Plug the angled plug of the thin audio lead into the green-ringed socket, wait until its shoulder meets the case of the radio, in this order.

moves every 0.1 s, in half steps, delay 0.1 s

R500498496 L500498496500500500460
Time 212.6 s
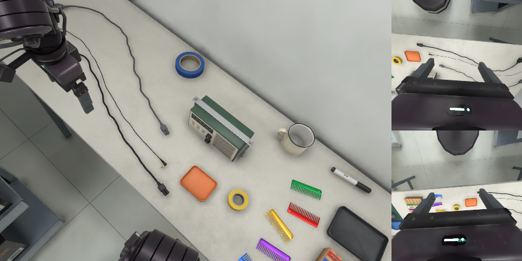C562 R497640251500600500425500566110e506545173 L441640341500600500425500566110e383565292

R500498500502506501500 L502496496500504500460
R499498506502518501500e523512516 L504494497503510499460
R498496517503538504500e548524530 L510492498506522496500e503490490
R497494530503558508500e550528535 L513486500507534495500
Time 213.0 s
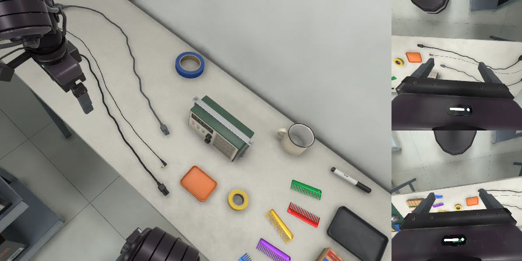C562 R497640253500600501432499574110e508546174 L441639341501600501429500571110e383565292

R497492539505574509500 L518482500510548494500
R494490544504588511500 L524478501514560494460
R491488547503594512500 L524474501517566493460
R493490548502594514500 L527472500519568494460
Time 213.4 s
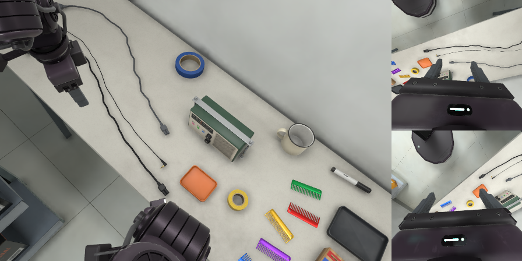C562 R496638262494600505486494599110e517551180 L446636342507599508462495592063e381562289

R494490548499594515500 L529474501520570496462e492498494
R497490547498596517500 L529474501521570497500e489508504
R496490549498596519500 L528474502523570498500e487510505
R494490548497594521500 L528474502524570501500e490504502
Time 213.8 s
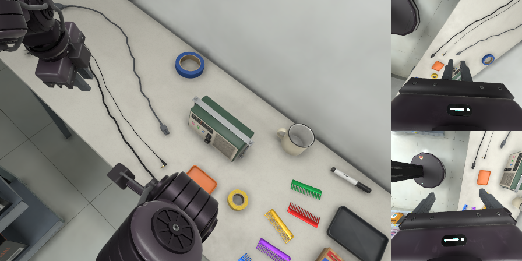C562 R495636273488599512556497583110e522557188 L452630343517597517514481597017e378562287

R493488548494592522500 L529474501526568501500e491508505
R493488548493592523500 L529472501528568502500e492506503
R494490548491594522500 L526474501531568504500
R495490547490594524500 L529474501533566505500
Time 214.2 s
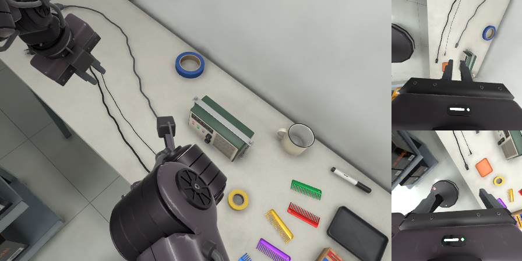C562 R494634285481597518596514526110e526564196 L458625344527593524560464572017e375563287

R493490546489592528500e500526533 L529474501534564508500e497502501
R495488547488590530500 L527472500535564510500e497506505
R494488548486588529500 L527474500535562510500
R494490548485590531500 L528474502537562511500
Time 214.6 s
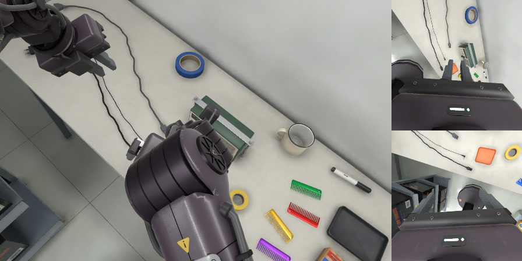C562 R493632296476594524584533457110e526570203 L465619344536588532587456523017e373563286

R493490548483590534500 L528474502540560513500
R494488548483588534500 L529474501542560514500e498504504
R495488547481586535500e479520534 L529474501542558514500e498508508
R493490548478586536500e474516534 L526476501543556516500e503500499
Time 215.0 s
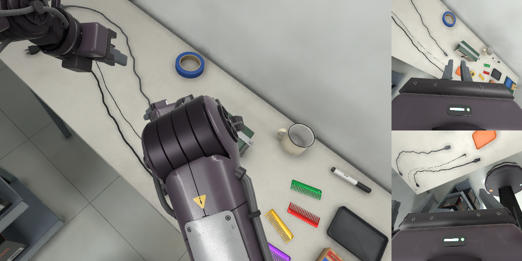C562 R492630306471591530536539415110e525577211 L470614345543581539590464476017e371562285

R493490548477584538500e471522537 L526472501545554517500e504494497
R495488547478584541500e471524537 L527474500545552517500e502504505
R497490543477578538500e469516532 L525478499540546517500e503506508
R495490538478570536500e466512528 L521482499535536515500
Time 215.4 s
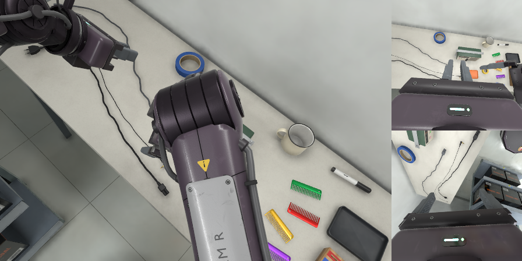C562 R491628319465587536459520411110e520581218 L477609347552572546571494429017e371562285

R495492529484554528500 L513484500526526510500
R497496516491534518500 L508488497517518506500
R499496506496518509500 L504492495510510503500
R501498498498508504500
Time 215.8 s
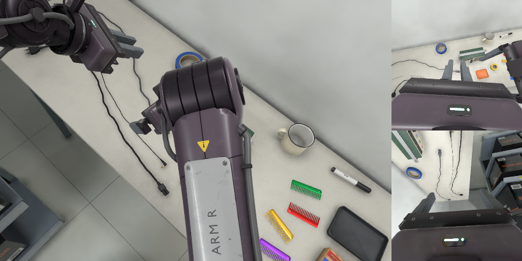C562 R490627326463584539429501430110e515583223 L480606347556567548556512418017e371562284

hold
hold
hold
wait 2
R498498490 L501498494
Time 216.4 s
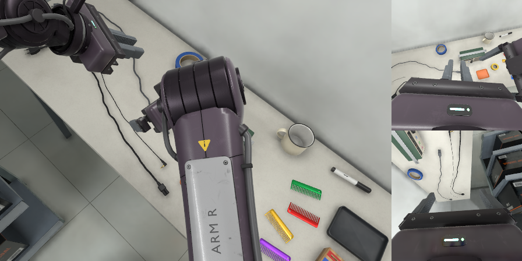C562 R490626326463584540427500431110e515584223 L480606347556567548556513418017e370562284

L501496494
L501496494
hold
hold
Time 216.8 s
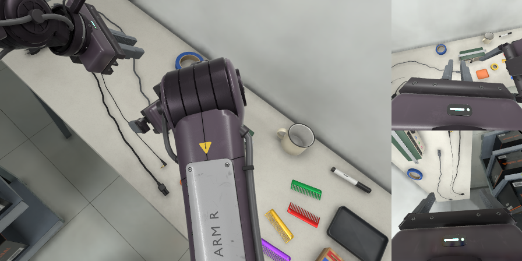C562 R490626325463584540427500431110e515584223 L480606347556567548556512418017e370562284

hold
R501502494 L500500496
R501508494e493506501 L500508496e505510503
R501518494e492516503 L500518496e505520503
R498526495e491528505 L499526497e505528503
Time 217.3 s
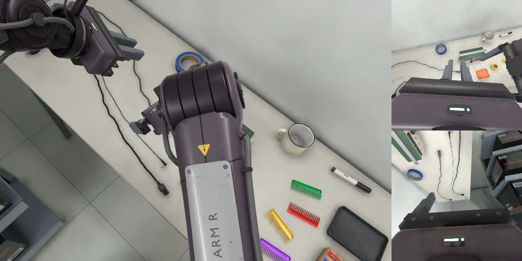C562 R490628325463584539427500431110e516584222 L480608346556567548556512418017e370563284

R500534496e493536505 L499532497e505534503
R500542496e496544505 L500540496e506540505
R500548496e498546504 L500546496e506542505
R500548496e498548504 L500548496e506544505
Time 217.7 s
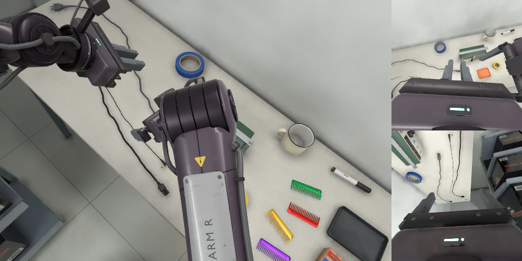C562 R490636325463584540427500431110e516592222 L480616346556567548556512418017e370570284

R501542494e496546505 L500542496e506542505
R499538493e493542505 L499536497e507540503
R498538495e493542505 L499536497e507540503
R498540495e493542505 L500538496e507540503
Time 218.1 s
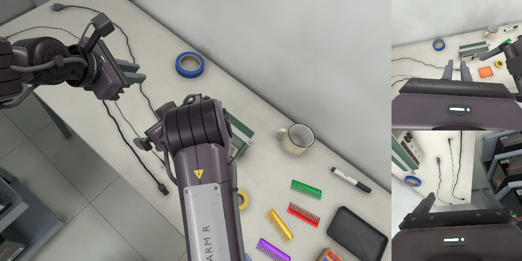C562 R490646325463584540427500431110e517601222 L480626347556567548556512418017e370579284

R500538496e491540505 L500538496e507540503
R500540496e493542505 L501538498e507540503
R498538495e493542505 L501536498e507540503
R500540496e494544504 L500540496e505540503
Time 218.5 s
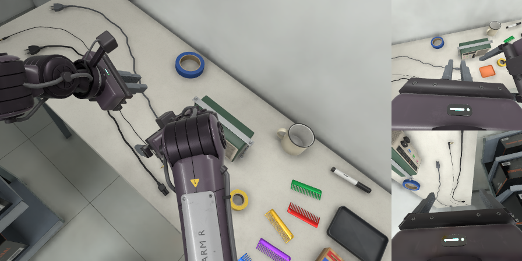C562 R490655325463584540427500431110e516610222 L480635347556567548556512418017e370588284

R500538496e494542504 L500538496e505540503
R501540494e496542505 L500538496e505542504
R501540494e494542504 L500538496e505540504
R500538496e493542505 L499538497e505540503
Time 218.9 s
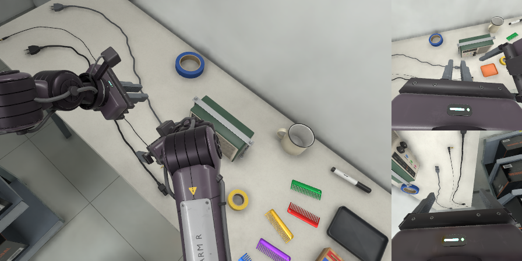C562 R490664325463584540427500431110e517619222 L480644346556567548556512418017e370597284

R498538495e493542505 L499538497e505540503
R498540495e494542504 L499538497e505540503
R500542496e494542504 L500540496e507542503
R500540496e493544505 L502538496e507542503
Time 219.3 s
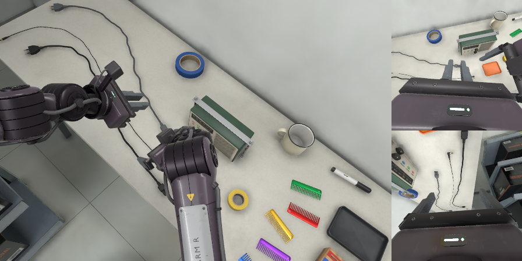C562 R490673325463584540427500431110e517628222 L480653347556567548556512418017e370606284

R500540496e493544505 L502540496e507542503
R500540496e493542505 L499538497e505542503
R500540496e494542504 L499540497e505542503
R500540496e493544505 L499540497e505542503
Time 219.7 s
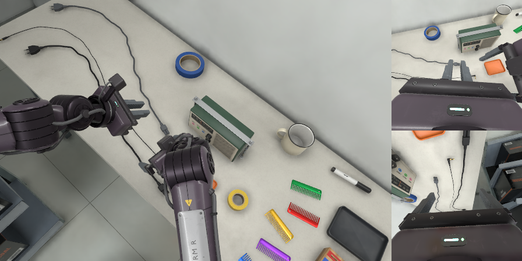C562 R490682325463584540427500431110e516637222 L480662347556567548556512418017e370616284

R500540496e493544505 L500540496e505542503
R500540496e493544505 L500536496e505542503
R500534496e491540505 L500532496e505540503
R500526496e487534505 L499524497e506534501
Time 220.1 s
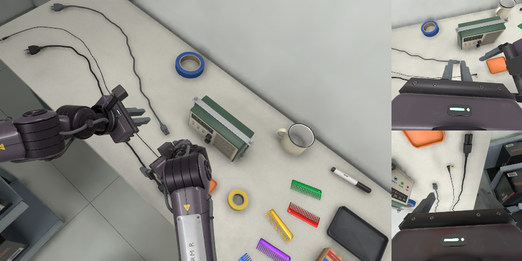C562 R490692325463584539427500431110e516647222 L480671346556567548556512418017e370625284

R500516496e489522504 L499516497e506524501
R500508496 L500508496
hold
hold
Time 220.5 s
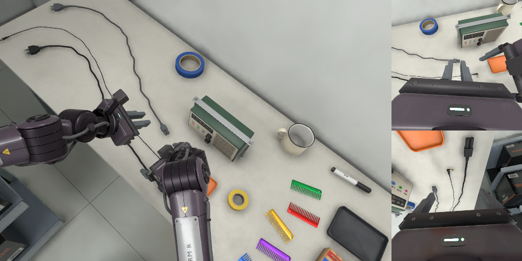C562 R490695325463584540427500431110e515651222 L480674346556567548556512418017e370630284

hold
hold
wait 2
Re496486494
Re500476487
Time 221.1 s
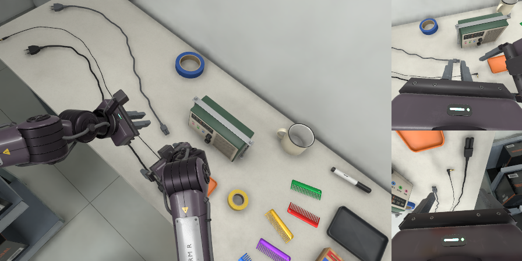C562 R490695325463584540427500431110e516651222 L480674346556567548556512418017e370630284

Re500476487
Re497478488
Re497478488
R501502498500500500460
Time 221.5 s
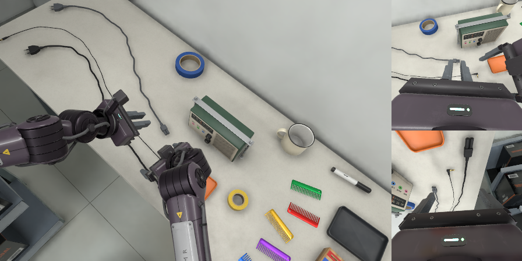C562 R490695325463584540427500431110e516646218 L480674346556567548556512418017e370630284

R500508500500500500460
R497518505498498499460
R499528511497498496500
R499540515497500496460e474516525
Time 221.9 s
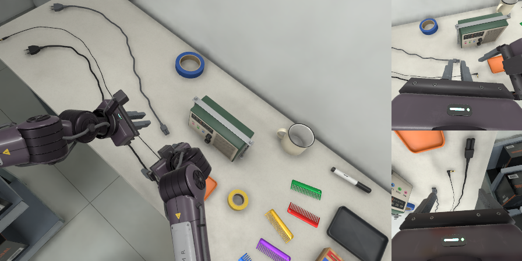C562 R490697326463584539428500431099e515645219 L480674346556567548556513418017e370630284

R499548520495500496460
R499546520496498494460
R498542519496498494460
R500536513497500496460
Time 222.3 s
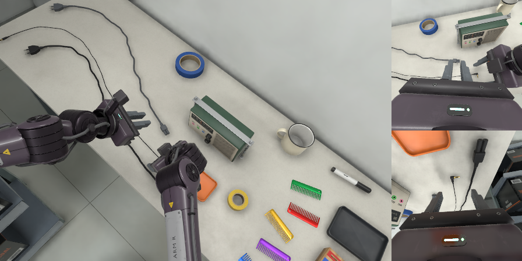C562 R490705330465587536428500430070e509649224 L480674346556567548556512418017e370630284

R501524507499500497500
R501512503
R500502500500500500500
R500500496
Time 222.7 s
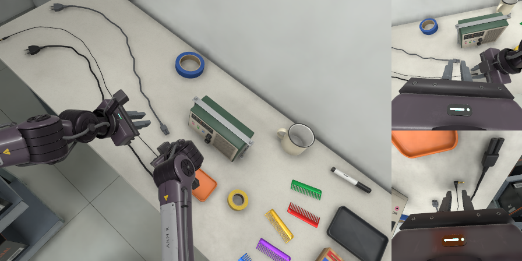C562 R490712334467588534429500430025e505653228 L480674346556567548556512418017e370630284

hold
hold
hold
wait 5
R498504499
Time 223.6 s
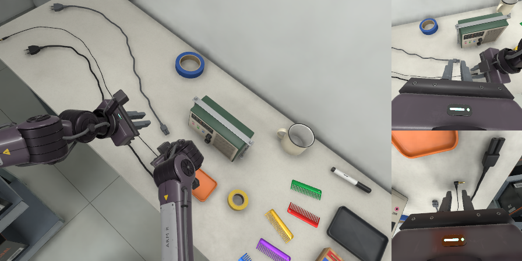C562 R490713333467588533429500430025e505654228 L480674346556567548556512418017e370630284

R496508500500502500500
R496512500
R498512499
R499510497
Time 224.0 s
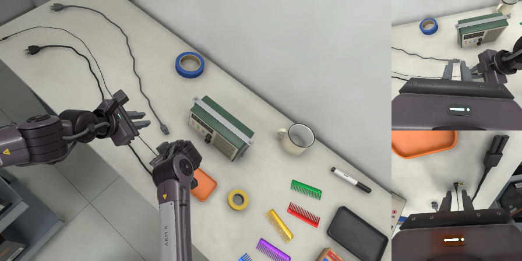C562 R489715334467588533428500430025e505655229 L480674346556567548556512418017e370630284

R500506496
hold
hold
R500500496500502500475
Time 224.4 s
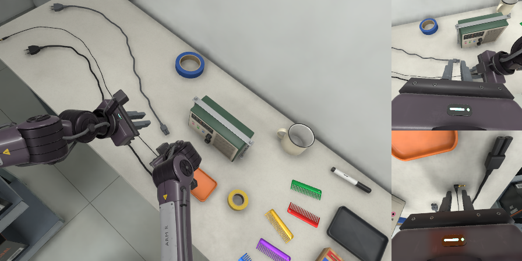C562 R489716334467588534428500430025e505655229 L480674346556567548556512418017e370630284

hold
hold
hold
hold
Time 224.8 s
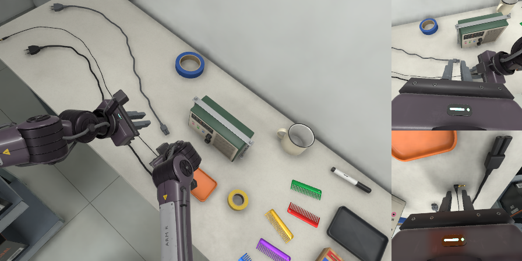C562 R489716334468588534428500431024e505655229 L480674346556567548556512418017e370630284

hold
hold
hold
hold
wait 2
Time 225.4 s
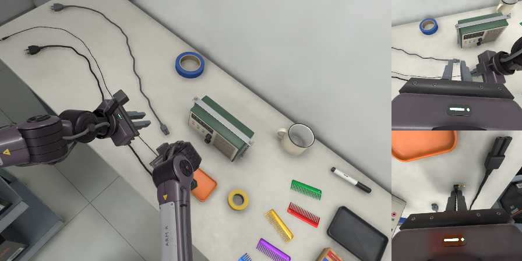C562 R489716334468588534428500431004e505655229 L480674346556567548556512418017e370630284

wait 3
R500494496
R500488496500498500500
R502476496504494500500
R502466496508488497500
R506464496518474495500 L503498495
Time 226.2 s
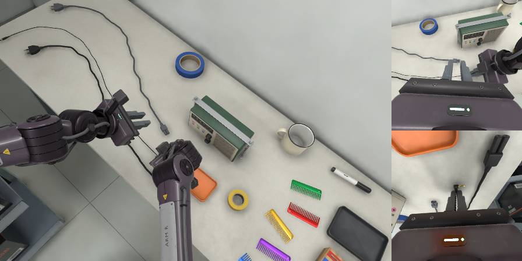C562 R489713334467588534430502429004e505654229 L480675346556567548556512418017e370630284

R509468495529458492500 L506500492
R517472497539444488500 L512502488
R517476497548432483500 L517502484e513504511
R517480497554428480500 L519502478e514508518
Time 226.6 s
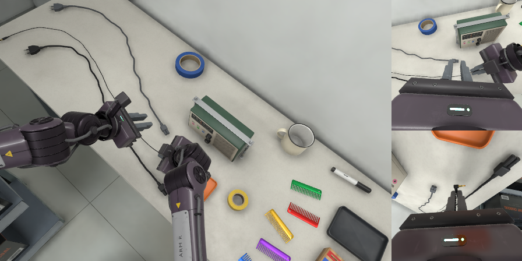C562 R492707334461582542461526412004e512650224 L481675345556567549556513418017e371630284

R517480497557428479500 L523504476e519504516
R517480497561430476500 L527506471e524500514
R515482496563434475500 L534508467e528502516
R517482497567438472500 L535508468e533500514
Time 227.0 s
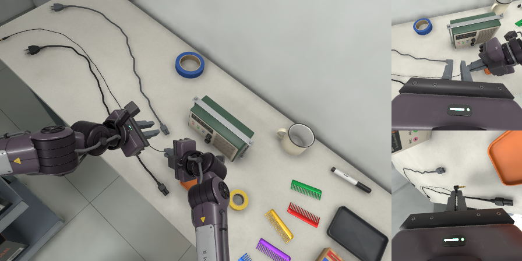C562 R495703334450570551516565426004e522649217 L487676340556567549556513418017e374631287

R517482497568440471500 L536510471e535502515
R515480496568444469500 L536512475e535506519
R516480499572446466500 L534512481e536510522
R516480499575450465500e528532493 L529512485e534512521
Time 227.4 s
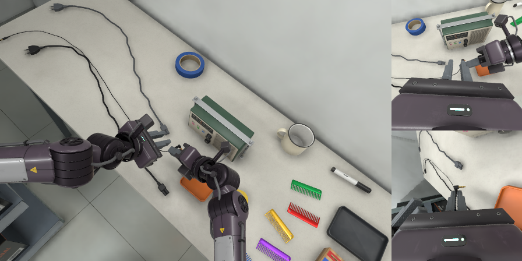C562 R499699334440555558557580482004e528651213 L495679334556567548556513418017e381631290

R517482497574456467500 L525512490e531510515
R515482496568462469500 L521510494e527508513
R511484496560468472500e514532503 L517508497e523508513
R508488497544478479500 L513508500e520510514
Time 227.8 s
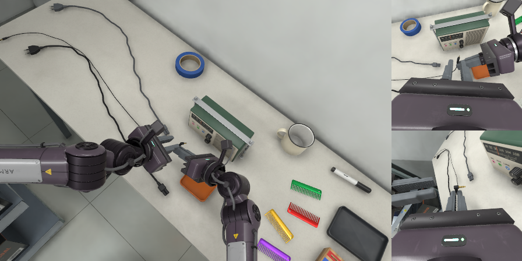C562 R502696334434541563571561535004e532656211 L500682333556567548556513418017e386633293

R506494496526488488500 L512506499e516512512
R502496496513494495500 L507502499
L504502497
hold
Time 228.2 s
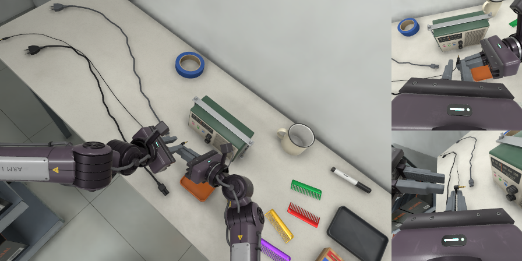C562 R504694334431534563572542556004e534660211 L502683333556567548556512418017e389635295

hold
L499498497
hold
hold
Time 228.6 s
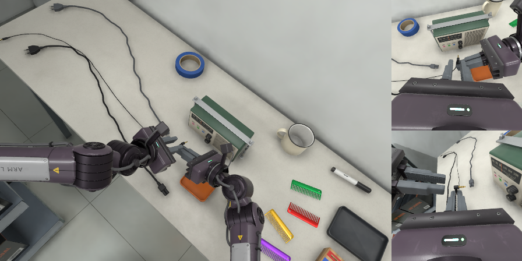C562 R504694334431534564572542556004e534660211 L503684333556567548556512418017e389635295

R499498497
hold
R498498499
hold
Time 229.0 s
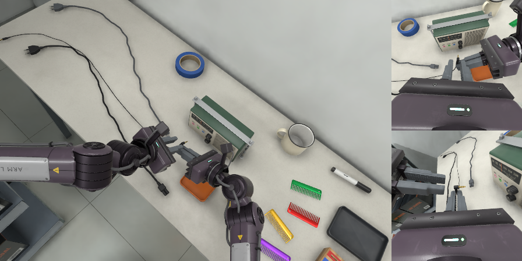C562 R504694334431534564572542556004e534660211 L502684333556567548556512418017e389635295

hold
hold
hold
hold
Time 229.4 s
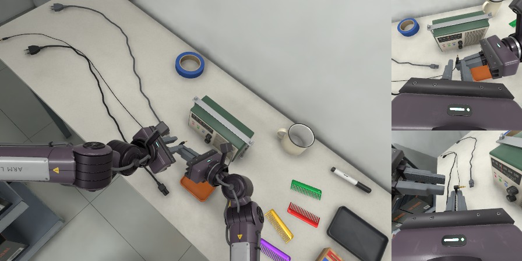C562 R503694335431534563572542556004e534660212 L502684333556567548556512418017e389635295

hold
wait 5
L504500500499500502496
L508500502498500504500
L513504504
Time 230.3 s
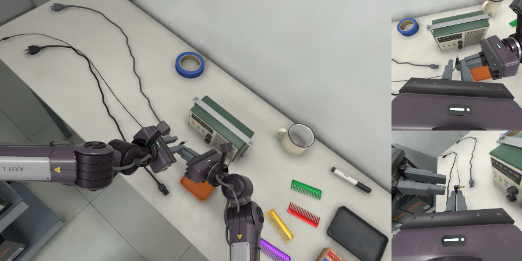C562 R503694335431534563572542556004e534660212 L503684333555568548556513418017e390635295

L515508505499500502500e526510510
L514510507499500502500e525516517
L510508507e520516514
R499498497 L505506504e514510509
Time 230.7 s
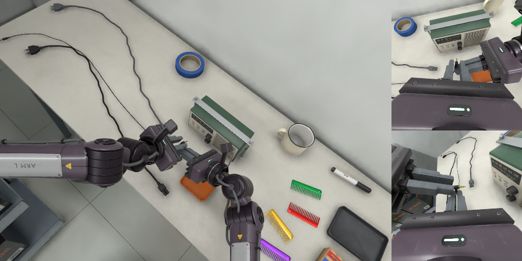C562 R504694335431534564572542556004e534660212 L506686335554569547556513418013e394636296

L502504501e511506505
hold
hold
L499498497500500500486
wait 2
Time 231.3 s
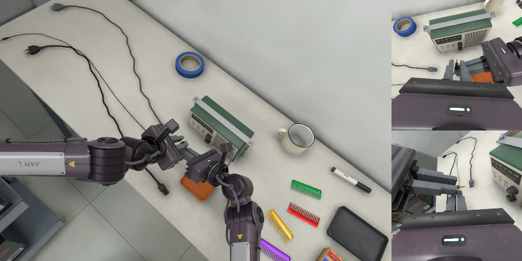C562 R503694335431534563572542556004e534660212 L507687336554569548556513418013e395637297

hold
hold
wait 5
L502498496
hold
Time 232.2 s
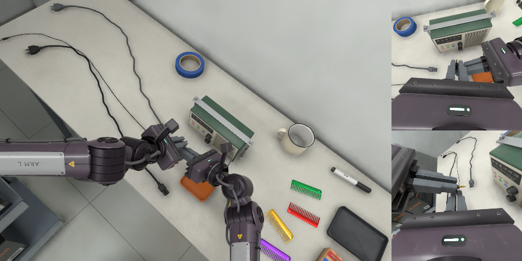C562 R503694335431534563572542556004e534660212 L507687336554569547556513418006e395637297

hold
L499498497
hold
R499498497500500500510
R499498497500500500508
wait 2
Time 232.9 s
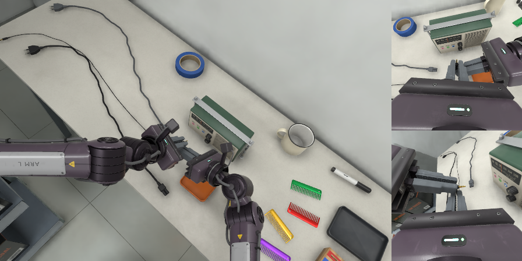C562 R504694335431534564572542556004e534660212 L507687336554569548556513418006e395637297

R500498496
R503496493
R511492487
R519488478
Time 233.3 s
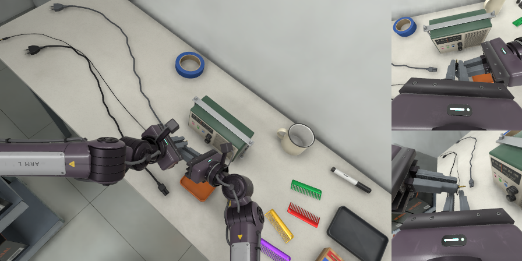C562 R504694334431534563572542556012e534660211 L507687336554569547556513418006e395637297

R532482467 L499500497
R545474453499500497500 L500506500504496495500
R553468441e530484448 L499516506509490486500
R556462430497500496500 L498530517513484473500
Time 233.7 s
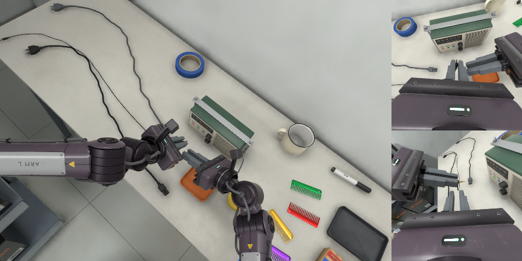C562 R510690328431535564572542555012e538656205 L507688336555568549557513419006e395638298

R555460424494500495500 L499544526517480464500
R547462430494500495500 L501548530519480460500
R539468439495500496500e515486450 L505546531518482462500
R528476456495498496500e510496465 L509536531513486473500
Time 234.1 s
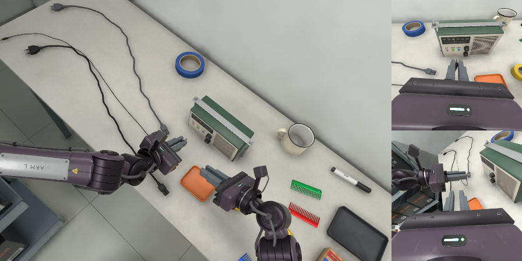C562 R522682312432539563574541554012e543650190 L507696342561548563570506429006e391644302

R517486470e505498485 L515526529507492486500
R507494486e501500498 L518516527
Re500504504 L519512525501500498500
L519508520
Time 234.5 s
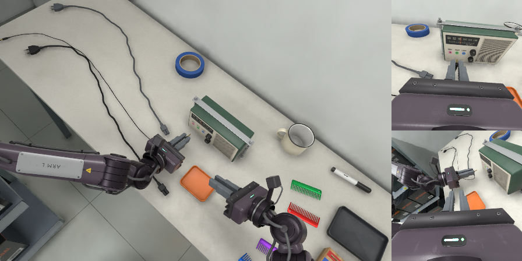C562 R527679306433541562574541553012e544648184 L511703349562535570575500434006e395649305

L516506517
L511504510
L506502505
hold
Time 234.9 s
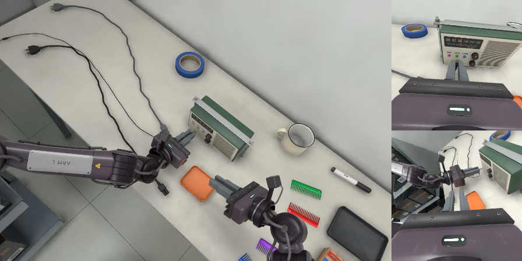C562 R527679306433541561574541553012e544648184 L514705353562535570575500434006e399650306

hold
L498498499
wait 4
L498498499
hold
hold
L498498499
hold
hold
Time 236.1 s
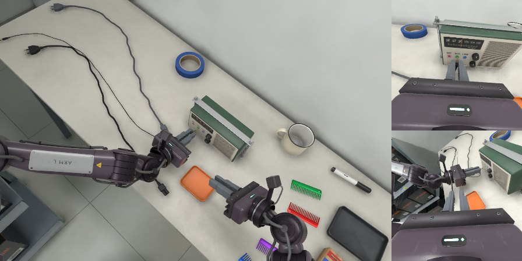C562 R526679306433541561574541553012e544648184 L515705353562535570575500434006e399651306

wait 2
L500498500502502496500
L503496504504504495500
L504498506504504495500
L506498505
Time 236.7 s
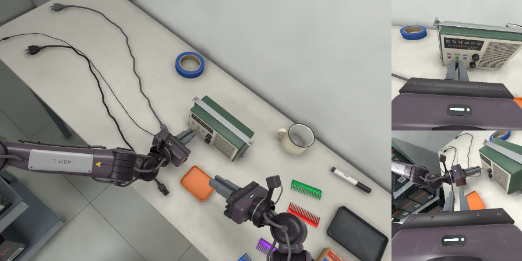C562 R526679306433541561574541553012e544648184 L515705354564532570574500432006e399651306

L506498505
L505498504
L503498504
L503498504
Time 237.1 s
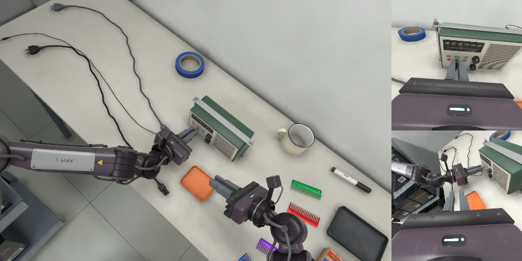C562 R527679306433541561574541553012e544648184 L517705356565532569573500432006e399651306

hold
hold
L501498503
L503498504
L505498507
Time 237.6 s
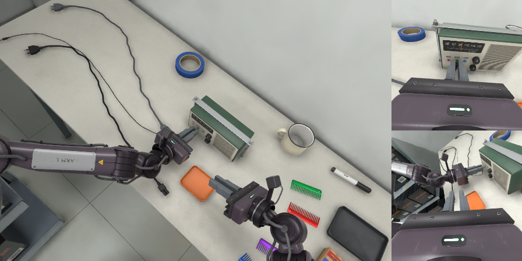C562 R526679306433541561574541553012e544648184 L517705356565532569573500432006e400651306

R498498499 L506498510501500498500e509510504
L506498510e509512504
L508498511
L509498513
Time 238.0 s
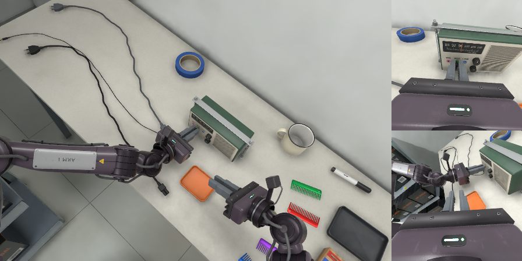C562 R526679306433541561574541554012e544648184 L518705357565532569573499432006e400652306

L509498513
hold
hold
hold
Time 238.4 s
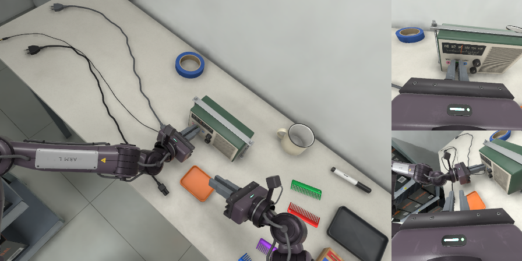C562 R526679306433541561574541553012e544648184 L519705358565532569573499432006e401653306

L504498506
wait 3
L503498504
L501498503
L498498499
L496498498
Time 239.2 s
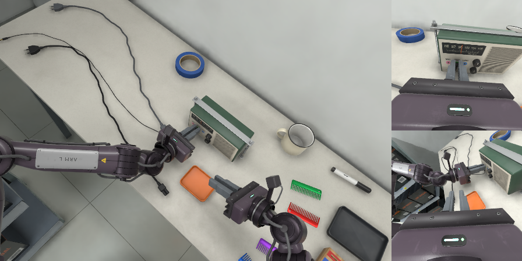C562 R526679306433541561574541553012e544648184 L519705358565532569573499432006e401653306

hold
hold
R499498497 L497498496500500500513
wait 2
R497498496
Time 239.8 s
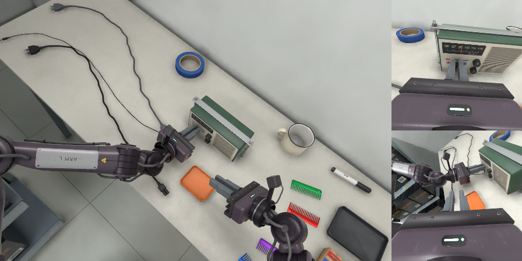C562 R527679306433541561574541553012e544648184 L519705358565531569573499432006e401653306

hold
L498496499
L497496496
L495496493
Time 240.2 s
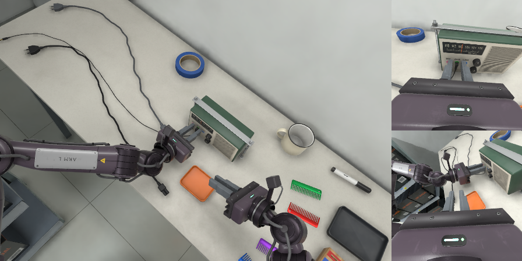C562 R526679306433541561574541554012e544648184 L518705357565531569573499432019e401652306

L488490488
R496498498 L481484480
L475472470
L468460460
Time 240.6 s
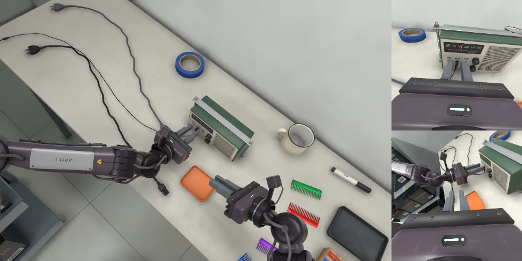C562 R527679306433541561574541553012e544648184 L516703355565531569573499432019e398651306

L466452459
L469452463
L476460471
L484470479e486498497
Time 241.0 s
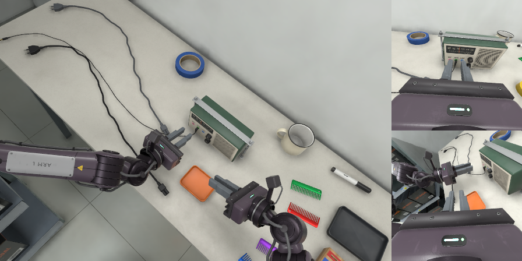C562 R526679306433541561574541554012e544648184 L509694347565531569573499432019e390648304

L490484488
L495494496
hold
hold
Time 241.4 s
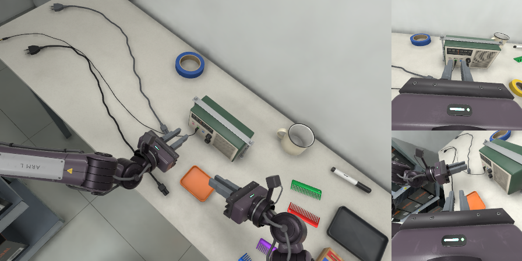C562 R526679306433541561574541553012e544648184 L506690344565531569573499432019e387647303

hold
hold
hold
hold
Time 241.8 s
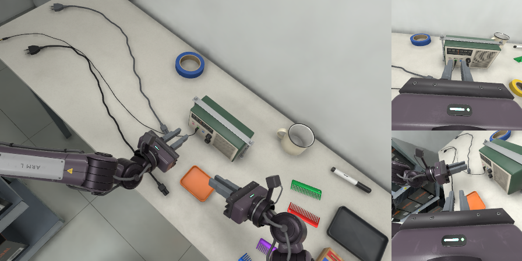C562 R526679306433541561574541553012e544648184 L507690344565531569573499432019e387647303

hold
hold
hold
hold
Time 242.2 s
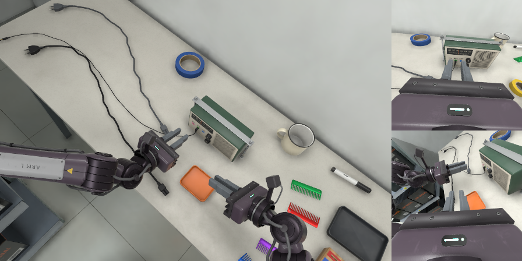C562 R526679306433541561574541553012e544648184 L507690344565531569573499432019e387647303

hold
hold
hold
hold
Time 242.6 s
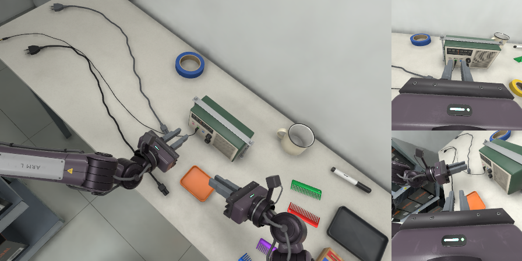C562 R526679306433541561574541553012e544648184 L507690344565531569573499432019e387647303

hold
hold
hold
hold
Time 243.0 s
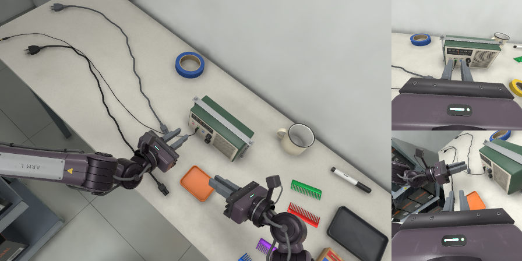C562 R526679306433541561574541553012e544648184 L507690344565531569573499432019e387647303

done
